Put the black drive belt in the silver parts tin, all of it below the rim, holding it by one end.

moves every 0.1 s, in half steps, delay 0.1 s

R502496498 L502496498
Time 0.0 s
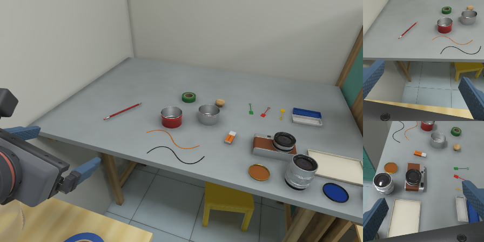C537 R620558369430566527509470595110e714593266 L454568318509551586590533471110e397497163

L504500501
L508508511
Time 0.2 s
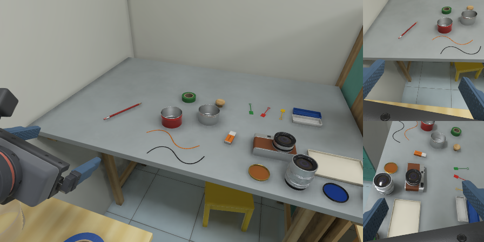C537 R620557369430566527509470595110e714593266 L454568319509551586590533471110e397497163

L512520529496498499500
R502498498 L519532548493494495500
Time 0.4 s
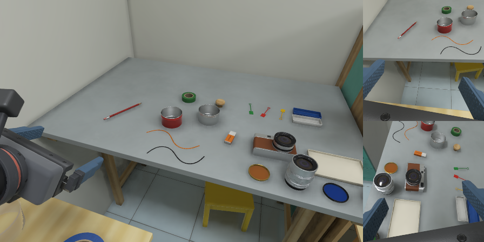C537 R620557369430566527509470595110e714593266 L455569320509551585590533471110e396498165

L523546566487490494500e476586604
L529558577483486490500
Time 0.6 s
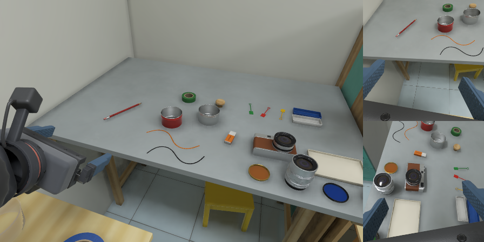C537 R620558369430566527509470595110e714593266 L456573327508554584591530472110e395502172

L528558575478484487500
R503496496 L527552569474482485500
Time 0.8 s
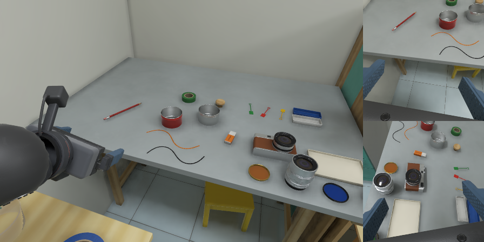C537 R620558369430566527509470595110e713593266 L459580336506560580594524475110e392513184

L524546559474480485500
L523542551474480485500
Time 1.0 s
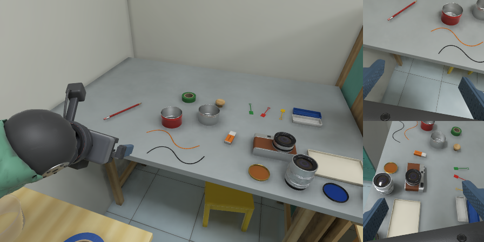C537 R620558369430566527509470595110e714593266 L462586343505567574597516479110e391527194

R501496496 L520536546474480485500
L517530538476482487500
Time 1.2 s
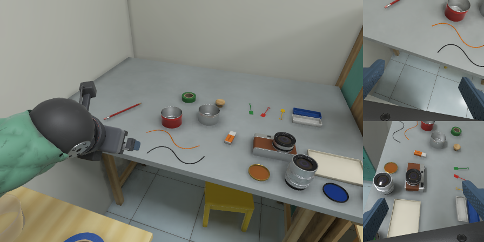C537 R620558369430566527509470595110e714593266 L464591349504574567599508485110e392543203

L514522528483488490500
R501496496 L510512517489492493500
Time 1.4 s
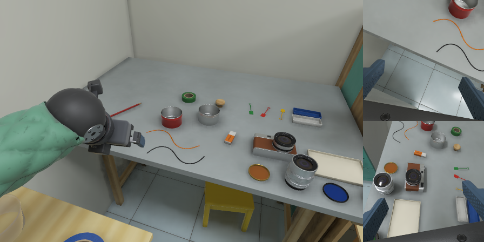C537 R620558369430566527509470595110e714593266 L465595353504579561600502491110e394556211

L507502505494494497500
hold
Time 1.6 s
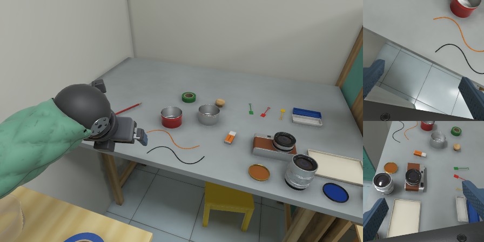C537 R620558369430566527509470595110e714593266 L466596355504581558600500493110e396561215

hold
R502498498 L500496498
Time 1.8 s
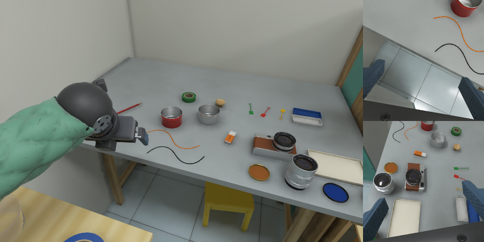C537 R620558369430566527509470595110e714593266 L466596355504582557600500494110e397562216

hold
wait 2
L499494496
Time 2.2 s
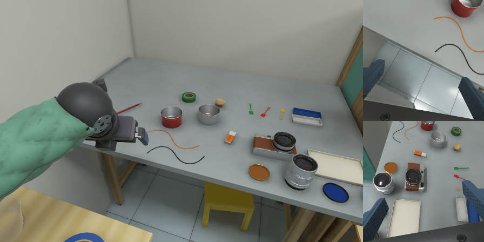C537 R620558369430566527509470595110e714593266 L466596355504582557600500494110e397562216

L499492494
hold
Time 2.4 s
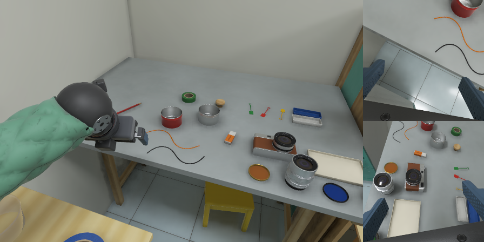C537 R620558369430566527509470595110e714593266 L466596355504582557600500494110e397562216

hold
hold
L505504505496500501460
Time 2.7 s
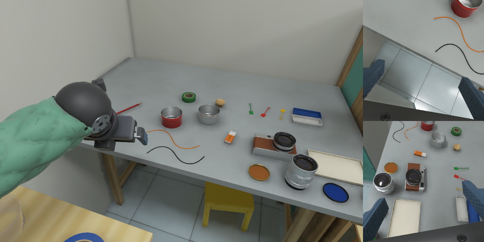C537 R620558369430566527509470595110e714593266 L466595354504582557600500494110e396562216

L510512513492502501460
L518524528484502502460
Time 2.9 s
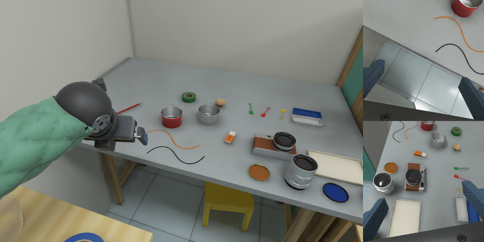C537 R620558369430566527509470595110e714593266 L466596355503582556600500494110e397563217

L524536541476502503460
L534548556470502504465
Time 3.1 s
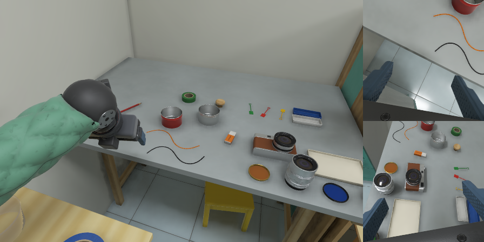C537 R620558369430566527509470595110e714593266 L467599358503585552600500493076e400568222

L537556562466502505500
L538562557462504505500
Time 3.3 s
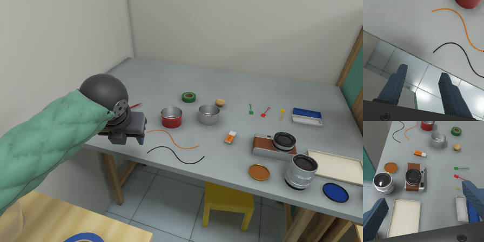C537 R620558369430566527509470595110e714593266 L470604364503590543600500492041e406577232

L533562548462504505500
L523558535468502504500
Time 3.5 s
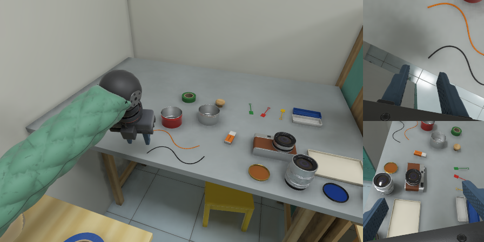C537 R620558369430566527509470595110e714593266 L474611370502596529600500491041e415583244

L515552524474502503500
L508538513482502502500
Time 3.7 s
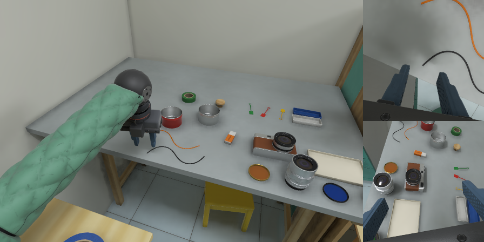C537 R620558369430566527509470595110e714593266 L477618375502599517599500490041e422587252

R499496496 L505522505488500502500
L502508500
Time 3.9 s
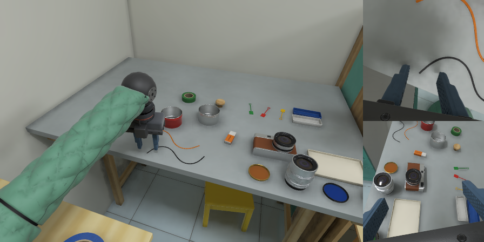C537 R620558369430566527509470595110e714593266 L478623377501600509599500489041e426588257

R502496498
L502496498
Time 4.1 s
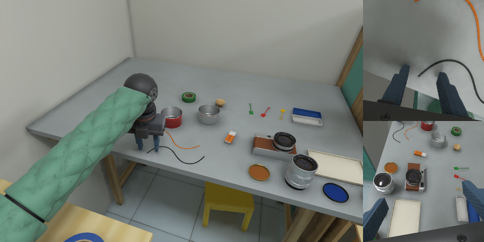C537 R620558369430566527509470595110e714593266 L478625377501600507599500489041e427589258

hold
hold
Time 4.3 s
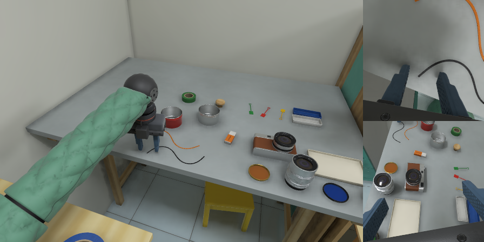C537 R620558369430566527509470595110e714593266 L478625377501600507599500489041e427589258

hold
L502506498
L500514498
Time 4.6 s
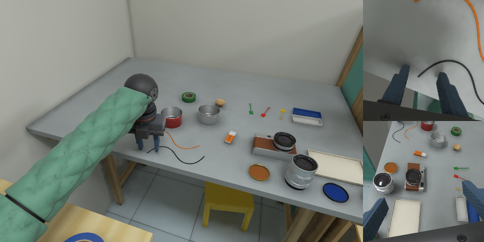C537 R620558369430566527509470595110e714593266 L478625377501600507599500489041e427589258

L500512498
L502504498
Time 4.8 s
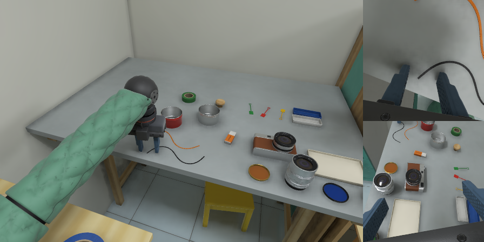C537 R620558369430566527509470595110e714593266 L478627377501600507599500489041e427590258

hold
L502500498500500500460
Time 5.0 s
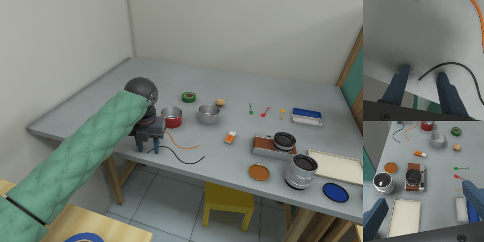C537 R620558369430566527509470595110e714593266 L478627377501600507599500489041e427590258

hold
hold
hold
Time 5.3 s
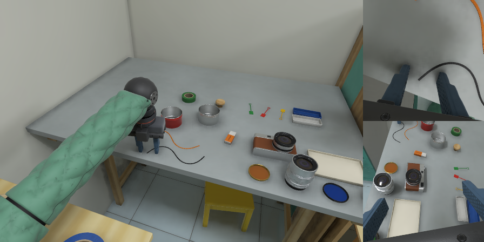C537 R620558369430566527509470595110e714593266 L478627377501600507599500489040e427590258

hold
hold
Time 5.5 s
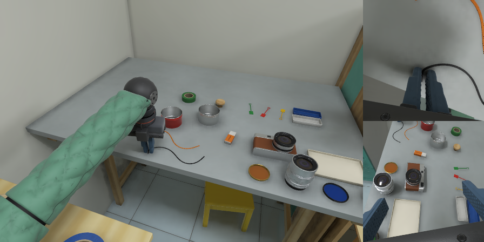C537 R620558369430566527509470595110e714593266 L477627377501600507599500489001e427590258

hold
hold
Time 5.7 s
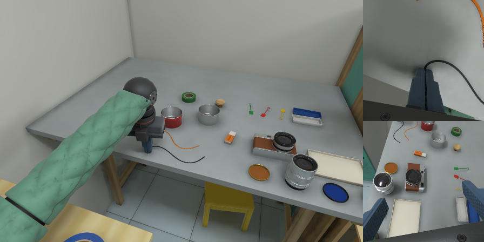C537 R620558369430566527509470595110e714593266 L477627377501600507599500489000e427590258

hold
L507490495
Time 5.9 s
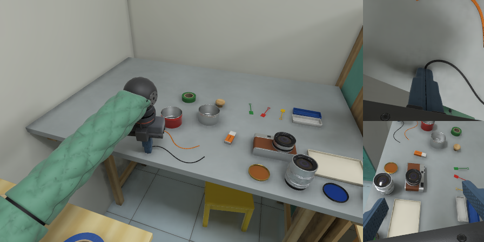C537 R620558369430566527509470595110e714593266 L477627377501600507599500489000e427590258

L511476494
L522454495504500499500
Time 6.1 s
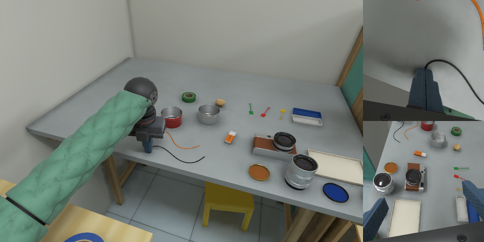C537 R620558369430566527509470595110e714593266 L478627377501600507599500489000e427590258

L533436493508498497500
L547426490512498496500
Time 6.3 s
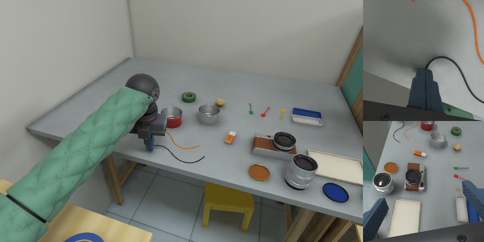C537 R620558369430566527509470595110e714593266 L480623377501600508599500489000e427589258

L561422488514498496500
L575422488515498494500
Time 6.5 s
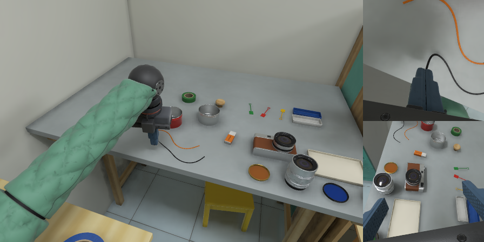C537 R620558369430566527509470595110e714593266 L484615376502599512599499490000e427588259

L585420487515498494500
L587422484515498494500
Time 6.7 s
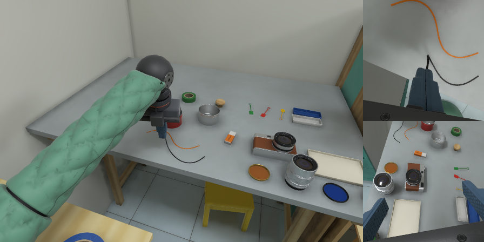C537 R620558369430566527509470595110e714593266 L492607375504598518600498491000e428587260

L585420485517498494500
L571420486517496494500
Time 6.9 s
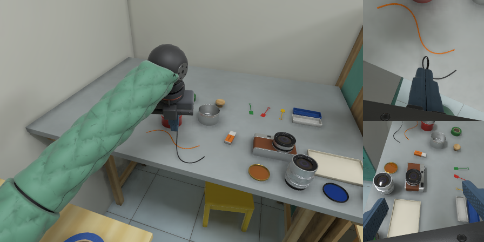C537 R620558369430566527509470595110e714593266 L501599374506597523600496491000e430587262

R501496496 L559418488515498494500
L543420490515498494500
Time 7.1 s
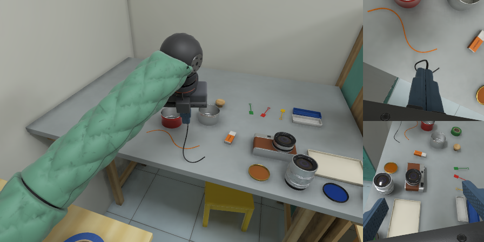C537 R620558369430566527509470595110e714593266 L509591373507595530600495492000e432586264

L531420494517498494500e521496521
L520420499517498494500
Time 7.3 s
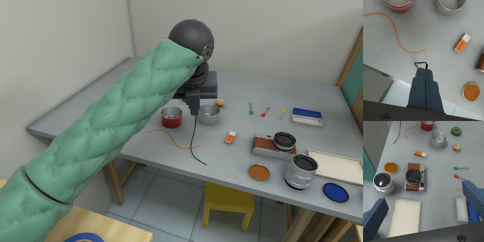C537 R620558369430566527509470595110e714593266 L514583372509593535599493492000e433585266

L513420506515498494500
L510420517515496494500
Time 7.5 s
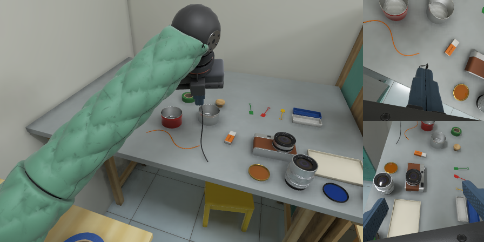C537 R620558369430566527509470595110e714593266 L516575372511591541599492493000e434584268

L512422529517498494500
L516428544517498494500
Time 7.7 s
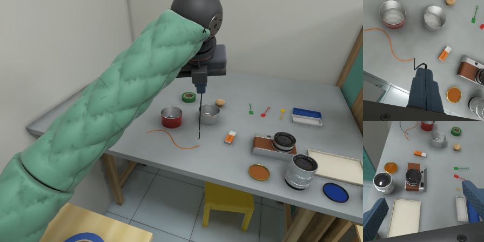C537 R620558369430566527509470595110e714593266 L516567374512588546599490494000e434581269

L520440556514498496500
L526458571512498496500
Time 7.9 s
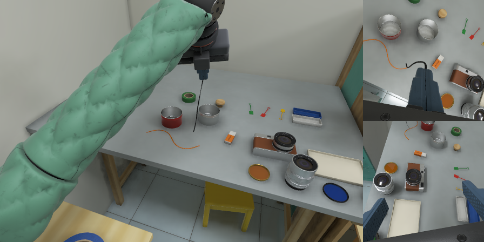C537 R620558369430566527509470595110e714593266 L518560379514585551599488493000e437579272

L529476583508498497500
L530488587
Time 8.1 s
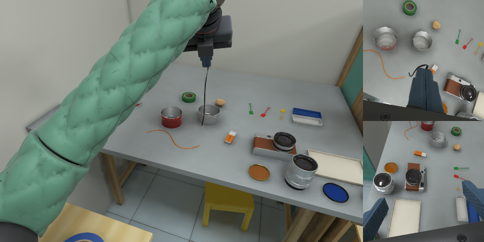C537 R620558369430566527509470595110e714593266 L520555386514582555599487494000e441578277

L530494589504500499500
L529496579
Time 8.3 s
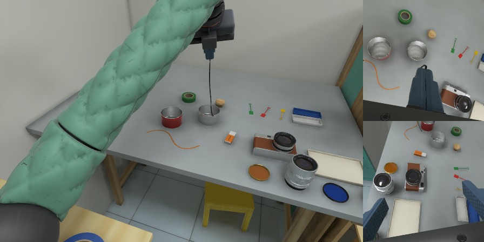C537 R620558369430566527509470595110e714593266 L523554396515582555599486494000e448576282

L525498567
L519496552
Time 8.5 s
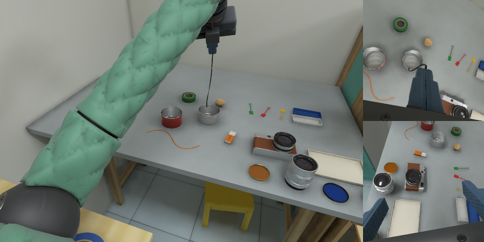C537 R620558369430566527509470595110e714593266 L526554405515581556599486494000e453574287

L513496539
L509498525
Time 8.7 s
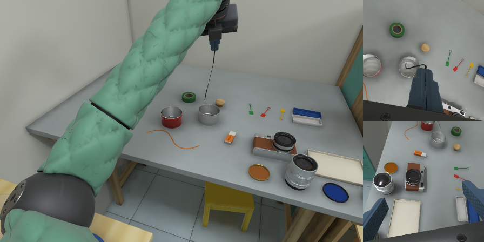C537 R620558369430566527509470595110e714593266 L528554411515581556599486494000e458573290

L506496513
L505496505
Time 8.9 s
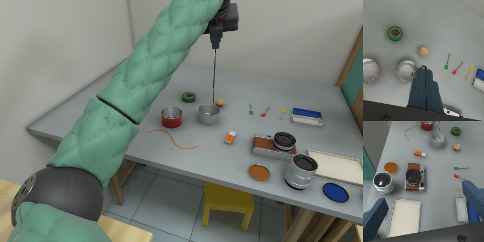C537 R620558369430566527509470595110e714593266 L529554415515581556599486494000e460572292

hold
hold
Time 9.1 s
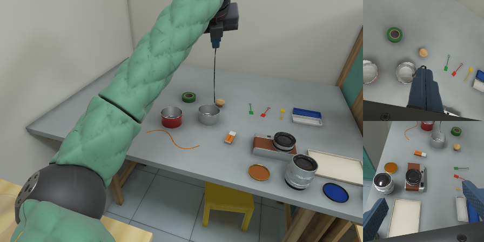C537 R620558369430566527509470595110e714593266 L529554416515581557599486494000e461572292

hold
hold
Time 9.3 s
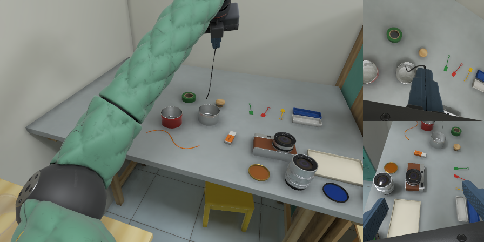C537 R620558369430566527509470595110e714593266 L529554416515581557599486494000e461572292

hold
L503494496e521508509
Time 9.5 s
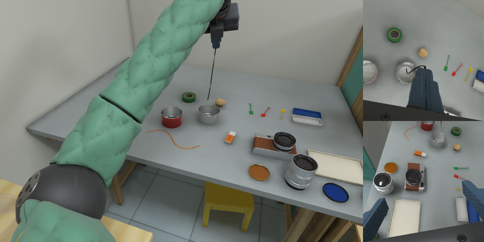C537 R620558369430566527509470595110e714593266 L529554416515581557599486494000e461572292

hold
hold
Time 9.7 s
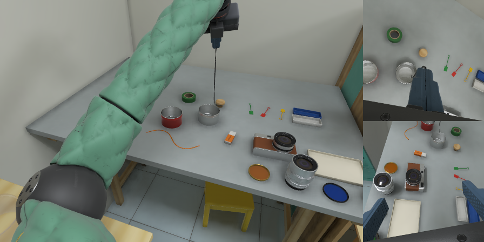C537 R620558369430566527509470595110e714593266 L529554416515581557599486494000e461572292

hold
hold
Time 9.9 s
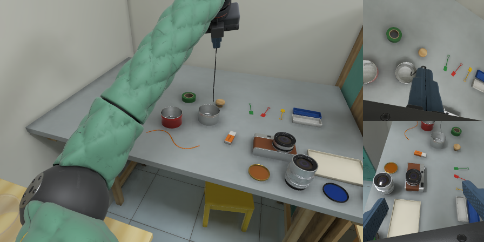C537 R620558369430566527509470595110e714593266 L529554416515581557599486494000e462573292

hold
hold
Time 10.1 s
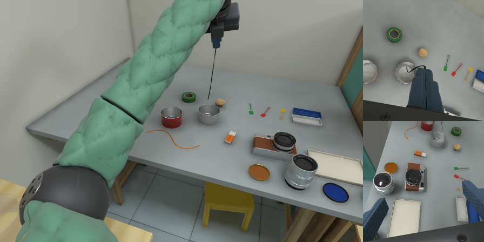C537 R620558369430566527509470595110e714593266 L529554416515581557599486494000e462573292

L502496498
hold
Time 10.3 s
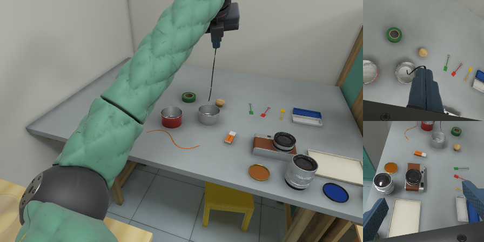C537 R620558369430566527509470595110e714593266 L529554416515581557599486494000e462573292

hold
hold
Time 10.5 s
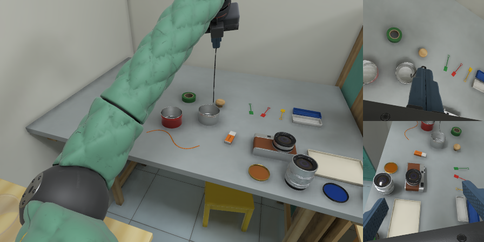C537 R620558369430566527509470595110e714593266 L529554416515581557599486494000e462573292

hold
hold
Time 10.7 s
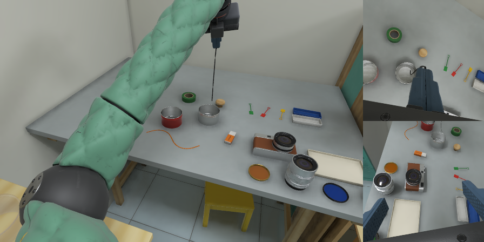C537 R620558369430566527509470595110e714593266 L529554416515581557599486494000e462573292

hold
hold
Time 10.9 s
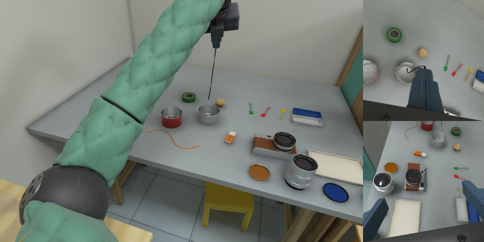C537 R620558369430566527509470595110e714593266 L529554416515581557599486494000e462573292

hold
hold
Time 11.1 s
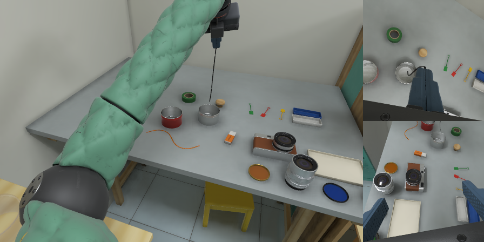C537 R620558369430566527509470595110e714593266 L529554416515581557599486494000e462573292

hold
hold
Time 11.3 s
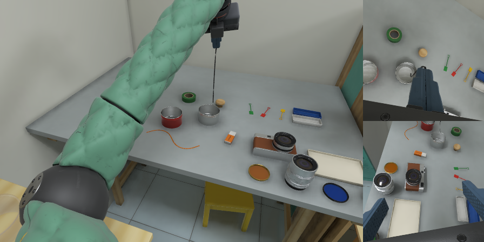C537 R620558369430566527509470595110e714593266 L529554416515581557599486494000e462573292

hold
hold
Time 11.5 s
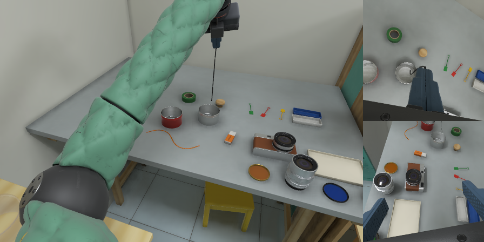C537 R620558369430566527509470595110e714593266 L529554416515581557599486494000e462573292

hold
hold
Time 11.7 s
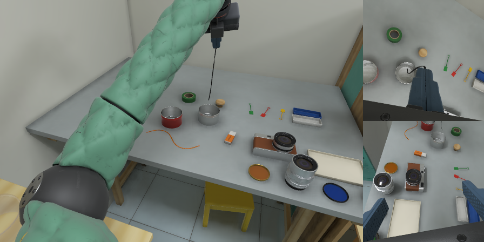C537 R620558369430566527509470595110e714593266 L529554416515581557599486494000e462573292

hold
hold
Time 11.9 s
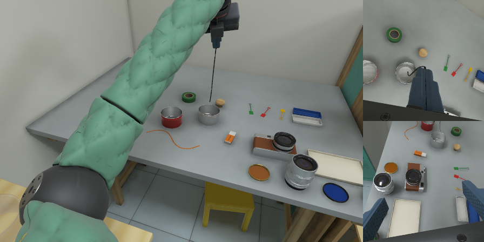C537 R620558369430566527509470595110e714593266 L529554416515581557599486494000e462573292

hold
hold
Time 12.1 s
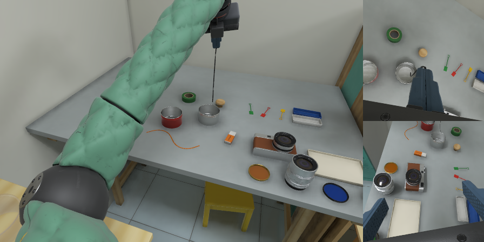C537 R620558369430566527509470595110e714593266 L529554416515581557599486494000e462573292

hold
hold
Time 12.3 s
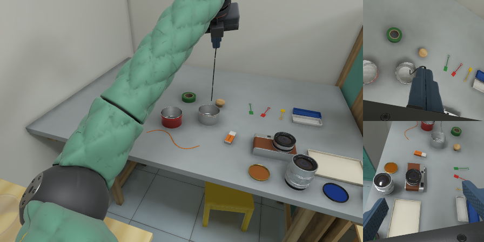C537 R620558369430566527509470595110e714593266 L529554416515581557599486494000e462573292

hold
hold
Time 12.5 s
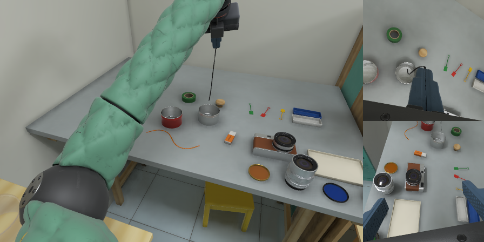C537 R620558369430566527509470595110e714593266 L529554416515581557599486494000e462573292

hold
hold
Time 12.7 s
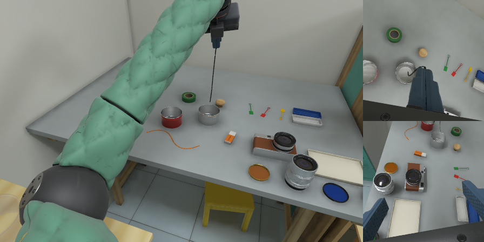C537 R620558369430566527509470595110e714593266 L529554416515581557599486494000e462573292

hold
hold
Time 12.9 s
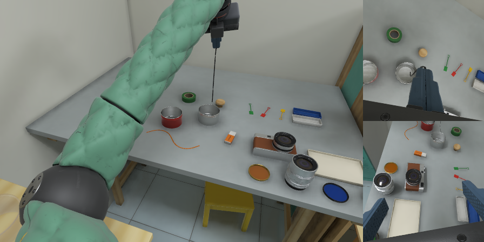C537 R620558369430566527509470595110e714593266 L529554416515581557599486494000e462573292

hold
hold
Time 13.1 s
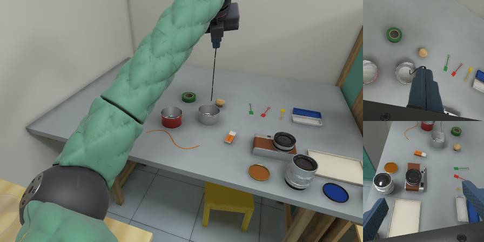C537 R620558369430566527509470595110e714593266 L529554416515581557599486494000e462573292

hold
hold
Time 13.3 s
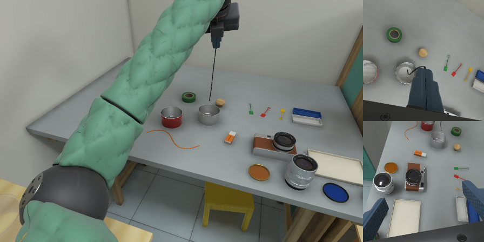C537 R620558369430566527509470595110e714593266 L529554416515581557599486494000e462573292

hold
hold
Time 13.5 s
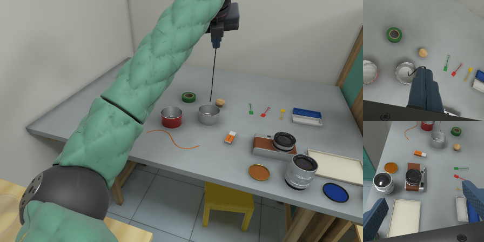C537 R620558369430566527509470595110e714593266 L529554416515581557599486494000e462573292

hold
hold
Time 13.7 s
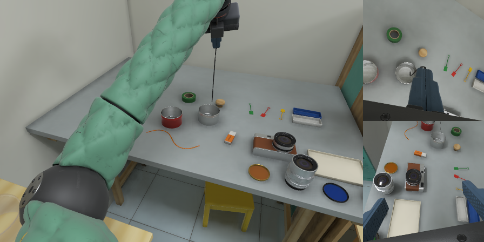C537 R620558369430566527509470595110e714593266 L529554416515581557599486494000e462573292

hold
hold
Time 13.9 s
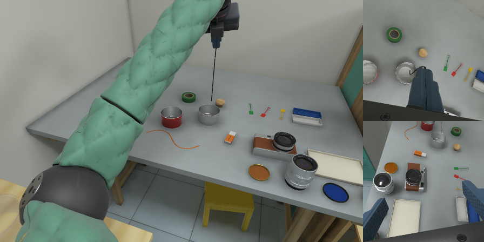C537 R620558369430566527509470595110e714593266 L529554416515581557599486494000e462573292

hold
hold
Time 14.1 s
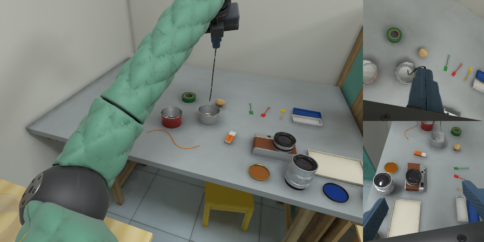C537 R620558369430566527509470595110e714593266 L529554416515581557599486494000e462573292

hold
hold
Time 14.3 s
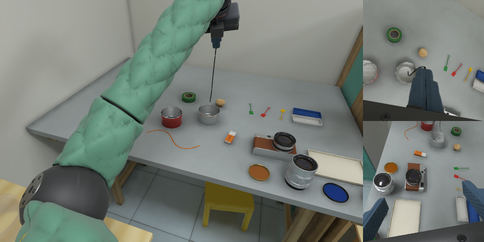C537 R620558369430566527509470595110e714593266 L529554416515581557599486494000e462573292

hold
hold
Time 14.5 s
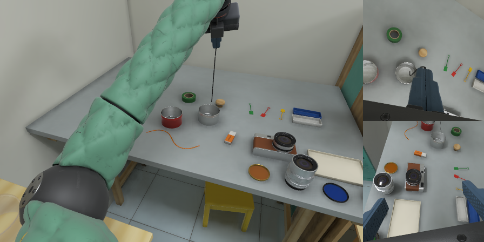C537 R620558369430566527509470595110e714593266 L529554416515581557599486494000e462573292

hold
hold
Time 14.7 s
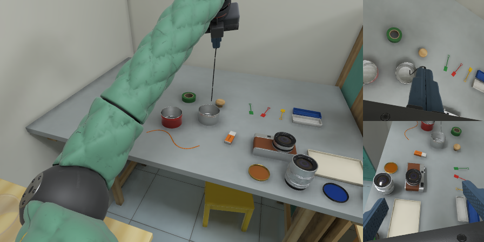C537 R620558369430566527509470595110e714593266 L529554416515581557599486494000e462573292

hold
hold
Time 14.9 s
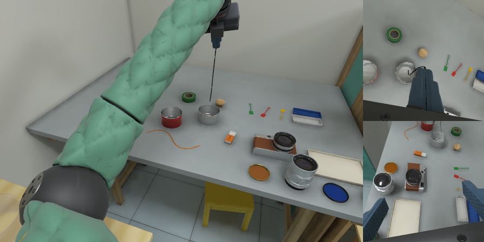C537 R620558369430566527509470595110e714593266 L529554416515581557599486494000e462573292

hold
hold
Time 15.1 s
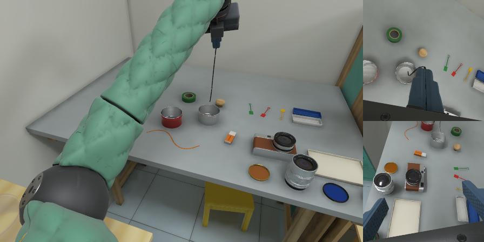C537 R620558369430566527509470595110e714593266 L529554416515581557599486494000e462573292

hold
hold
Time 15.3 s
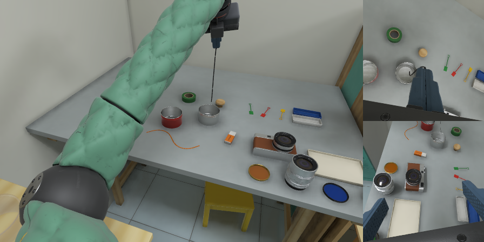C537 R620558369430566527509470595110e714593266 L529554416515581557599486494000e462573292

hold
hold
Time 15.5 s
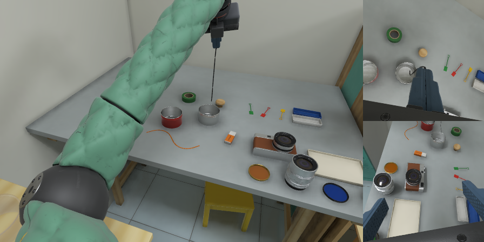C537 R620558369430566527509470595110e714593266 L529554416515581557599486494000e462573292

hold
hold
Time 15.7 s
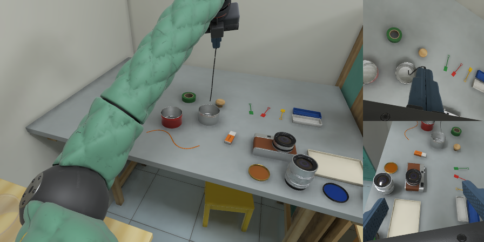C537 R620558369430566527509470595110e714593266 L529554416515581557599486494000e462573292

hold
hold
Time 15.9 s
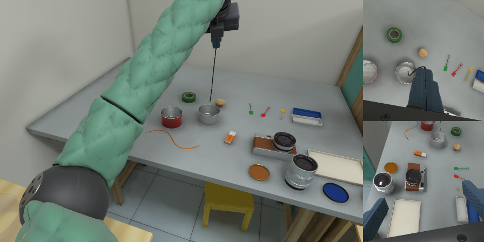C537 R620558369430566527509470595110e714593266 L529554416515581557599486494000e462573292

hold
hold
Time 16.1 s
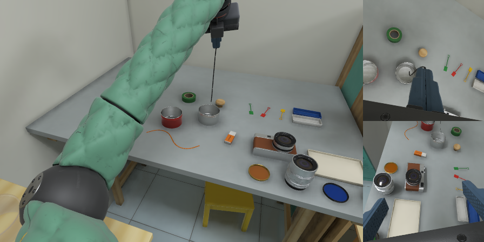C537 R620558369430566527509470595110e714593266 L529554416515581557599486494000e462573292

hold
hold
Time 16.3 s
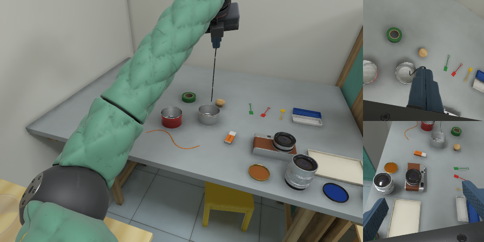C537 R620558369430566527509470595110e714593266 L529554416515581557599486494000e462573292

hold
hold
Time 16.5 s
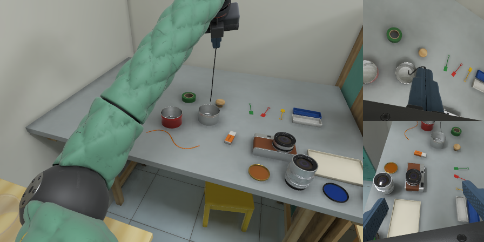C537 R620558369430566527509470595110e714593266 L529554416515581557599486494000e462573292

hold
hold
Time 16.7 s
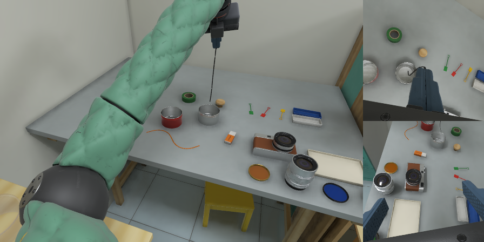C537 R620558369430566527509470595110e714593266 L529554416515581557599486494000e462573292

hold
hold
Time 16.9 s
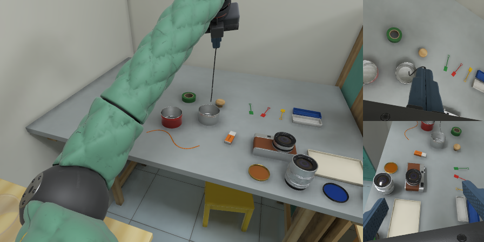C537 R620558369430566527509470595110e714593266 L529554416515581557599486494000e462573292

hold
L499506496
L499518496
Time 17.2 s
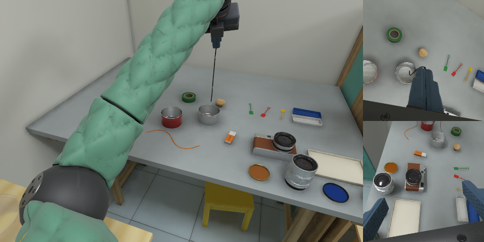C537 R620558369430566527509470595110e714593266 L529554416515581557599486494000e462573292

L497540496
L498558498498500502500
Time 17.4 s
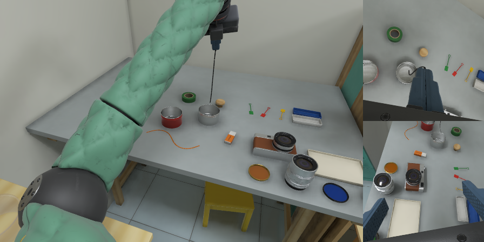C537 R620558369430566527509470595110e714593266 L529556416515581557599486494000e461574292

L498574498495500505500
L500576500491500505500
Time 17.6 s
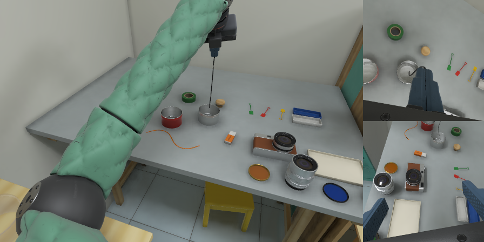C537 R620558369430566527509470595110e714593266 L528563416514581556599487494000e460577290

L500580500489500508500
L500580500489500508500
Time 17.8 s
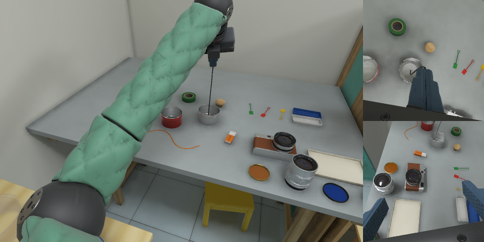C537 R620558369430566527509470595110e714593266 L528571416513583554599488494000e460579289

L500578500491502507500
L500578502491502507500
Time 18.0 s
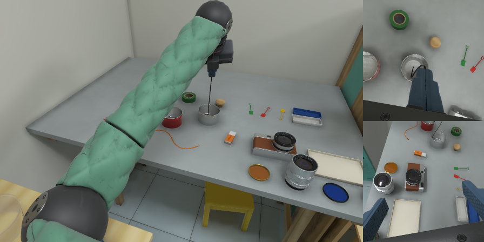C537 R620558369430566527509470595110e714593266 L528580416510586550599491495000e461582289

L502580502491500507500
L502578502491500507500
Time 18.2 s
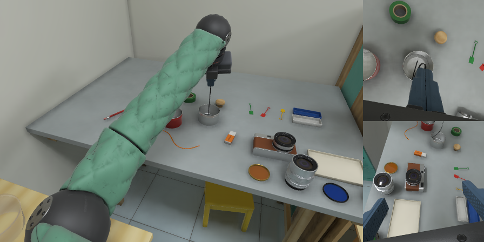C537 R620558369430566527509470595110e714593266 L528589417509588547600493494000e461584289

L502574502491500507500
L503568506493500507500
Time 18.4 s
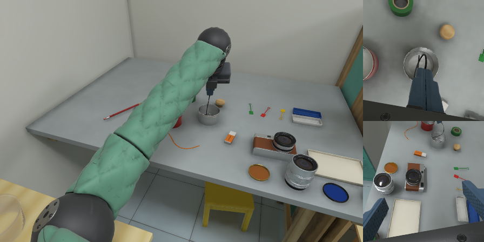C537 R620558369430566527509470595110e714593266 L528598417506590544600496494000e463586288

L507562507495500505500
L505558507494500503500
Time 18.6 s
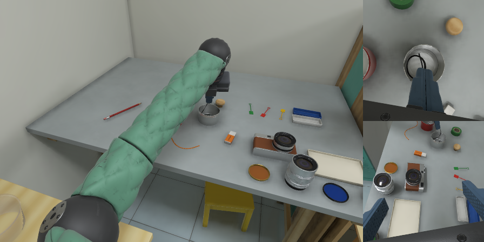C537 R620558369430566527509470595110e714593266 L528606418504591541600498494000e465588289

L505554507496500503500
L505550509496500503500
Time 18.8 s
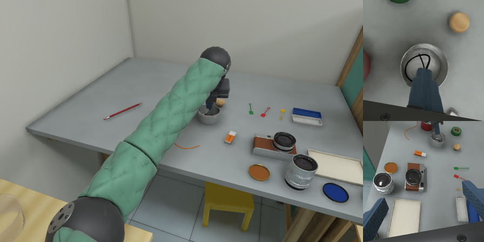C537 R620558369430566527509470595110e714593266 L528612419503592539600499494000e466590289

L505536507498500502500
L503524504
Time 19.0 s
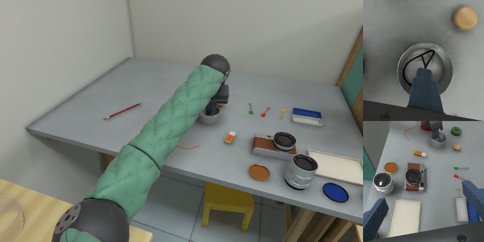C537 R620558369430566527509470595110e714593266 L529618420502593538600500494000e468591289

L500510500
hold
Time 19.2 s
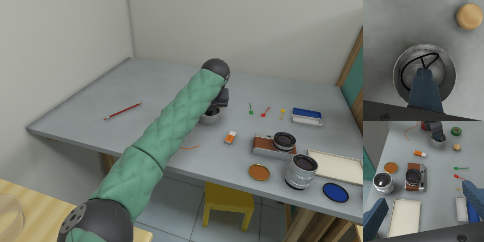C537 R620558369430566527509470595110e714593266 L529622421502593537600500494000e469592289

hold
hold
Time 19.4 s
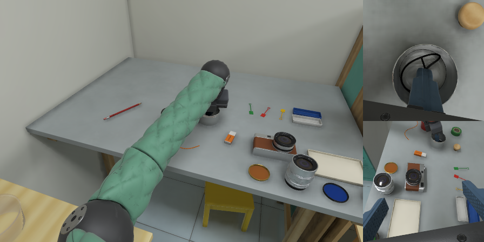C537 R620558369430566527509470595110e714593266 L529622421502593538600500494000e469592289

hold
L502496498500500500516
hold
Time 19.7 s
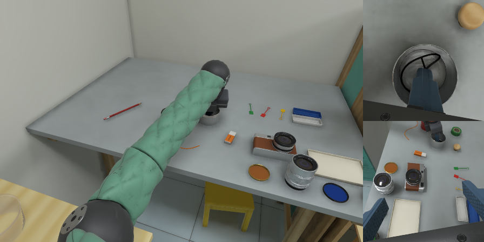C537 R620558369430566527509470595110e714593266 L529622421502593538600500494000e469592289

hold
hold
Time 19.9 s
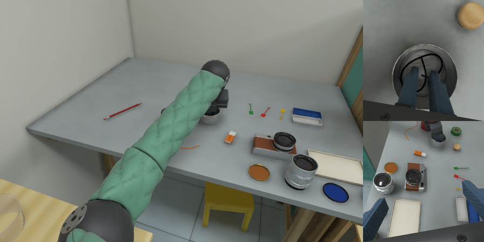C537 R620558369430566527509470595110e714593266 L529622421502593537600500494016e470592289

L501488496
L501478494
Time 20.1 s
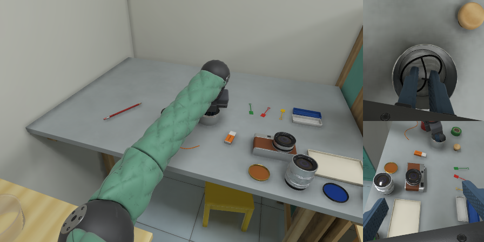C537 R620558369430566527509470595110e714593266 L529622421502593537600500494016e470592289

L501460490
L500438486
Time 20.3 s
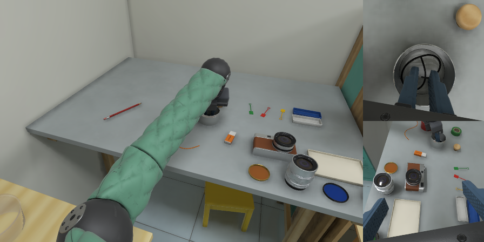C537 R620558369430566527509470595110e714593266 L529620421502593538600500494016e469592289

L500418482500500500540
L501402480500500500540
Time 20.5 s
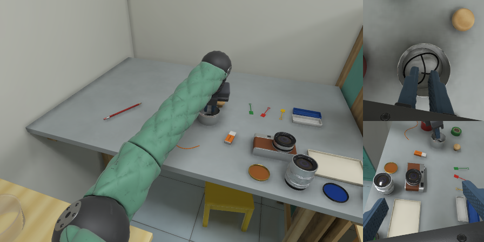C537 R620558369430566527509470595110e714593266 L529612419502593538600500494016e468590290

L501400480500500500540
L502402482500500500540
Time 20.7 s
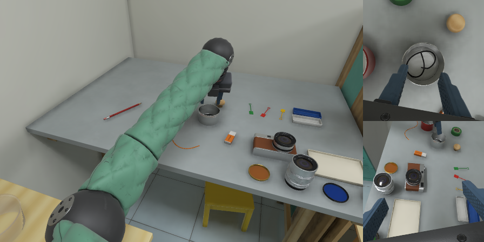C537 R620558369430566527509470595110e714593266 L529602417502593538600500494055e466586290

L500424484498500500540
L500448488498500500529
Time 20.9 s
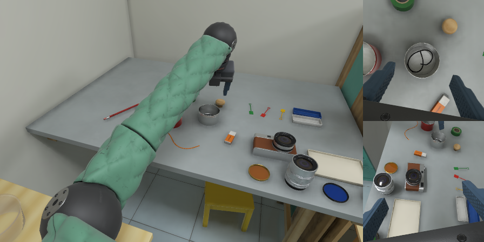C537 R620558369430566527509470595110e714593266 L529593416502593538600500494092e465582291

L501472494
L501486496
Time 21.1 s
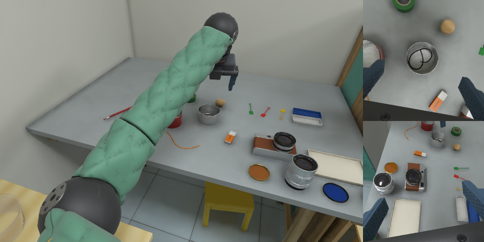C537 R620558369430566527509470595110e714593266 L529589415502593537600500494110e465580292

hold
hold
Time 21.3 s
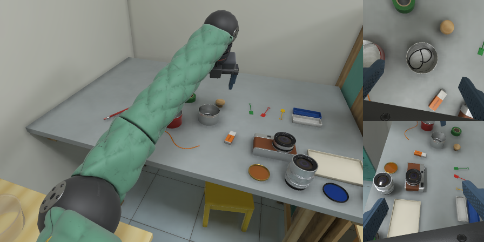C537 R620558369430566527509470595110e714593266 L529588415502593537600500494110e465579292

hold
L502496498
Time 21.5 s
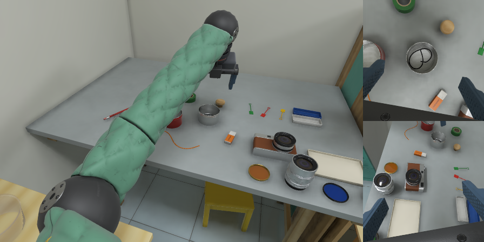C537 R620558369430566527509470595110e714593266 L529588415502593537600500494110e465579292

hold
hold
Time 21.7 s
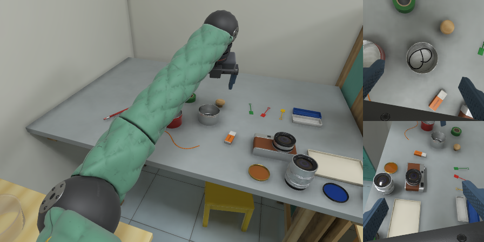C537 R620558369430566527509470595110e714593266 L529588415502593537600500494110e465579292

hold
hold
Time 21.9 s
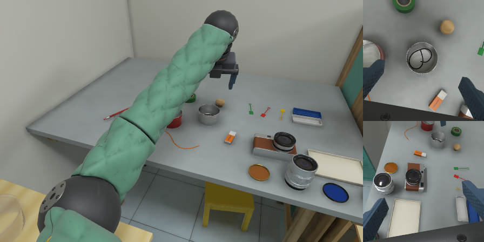C537 R620558369430566527509470595110e714593266 L529588415502593537600500494110e465579292

done
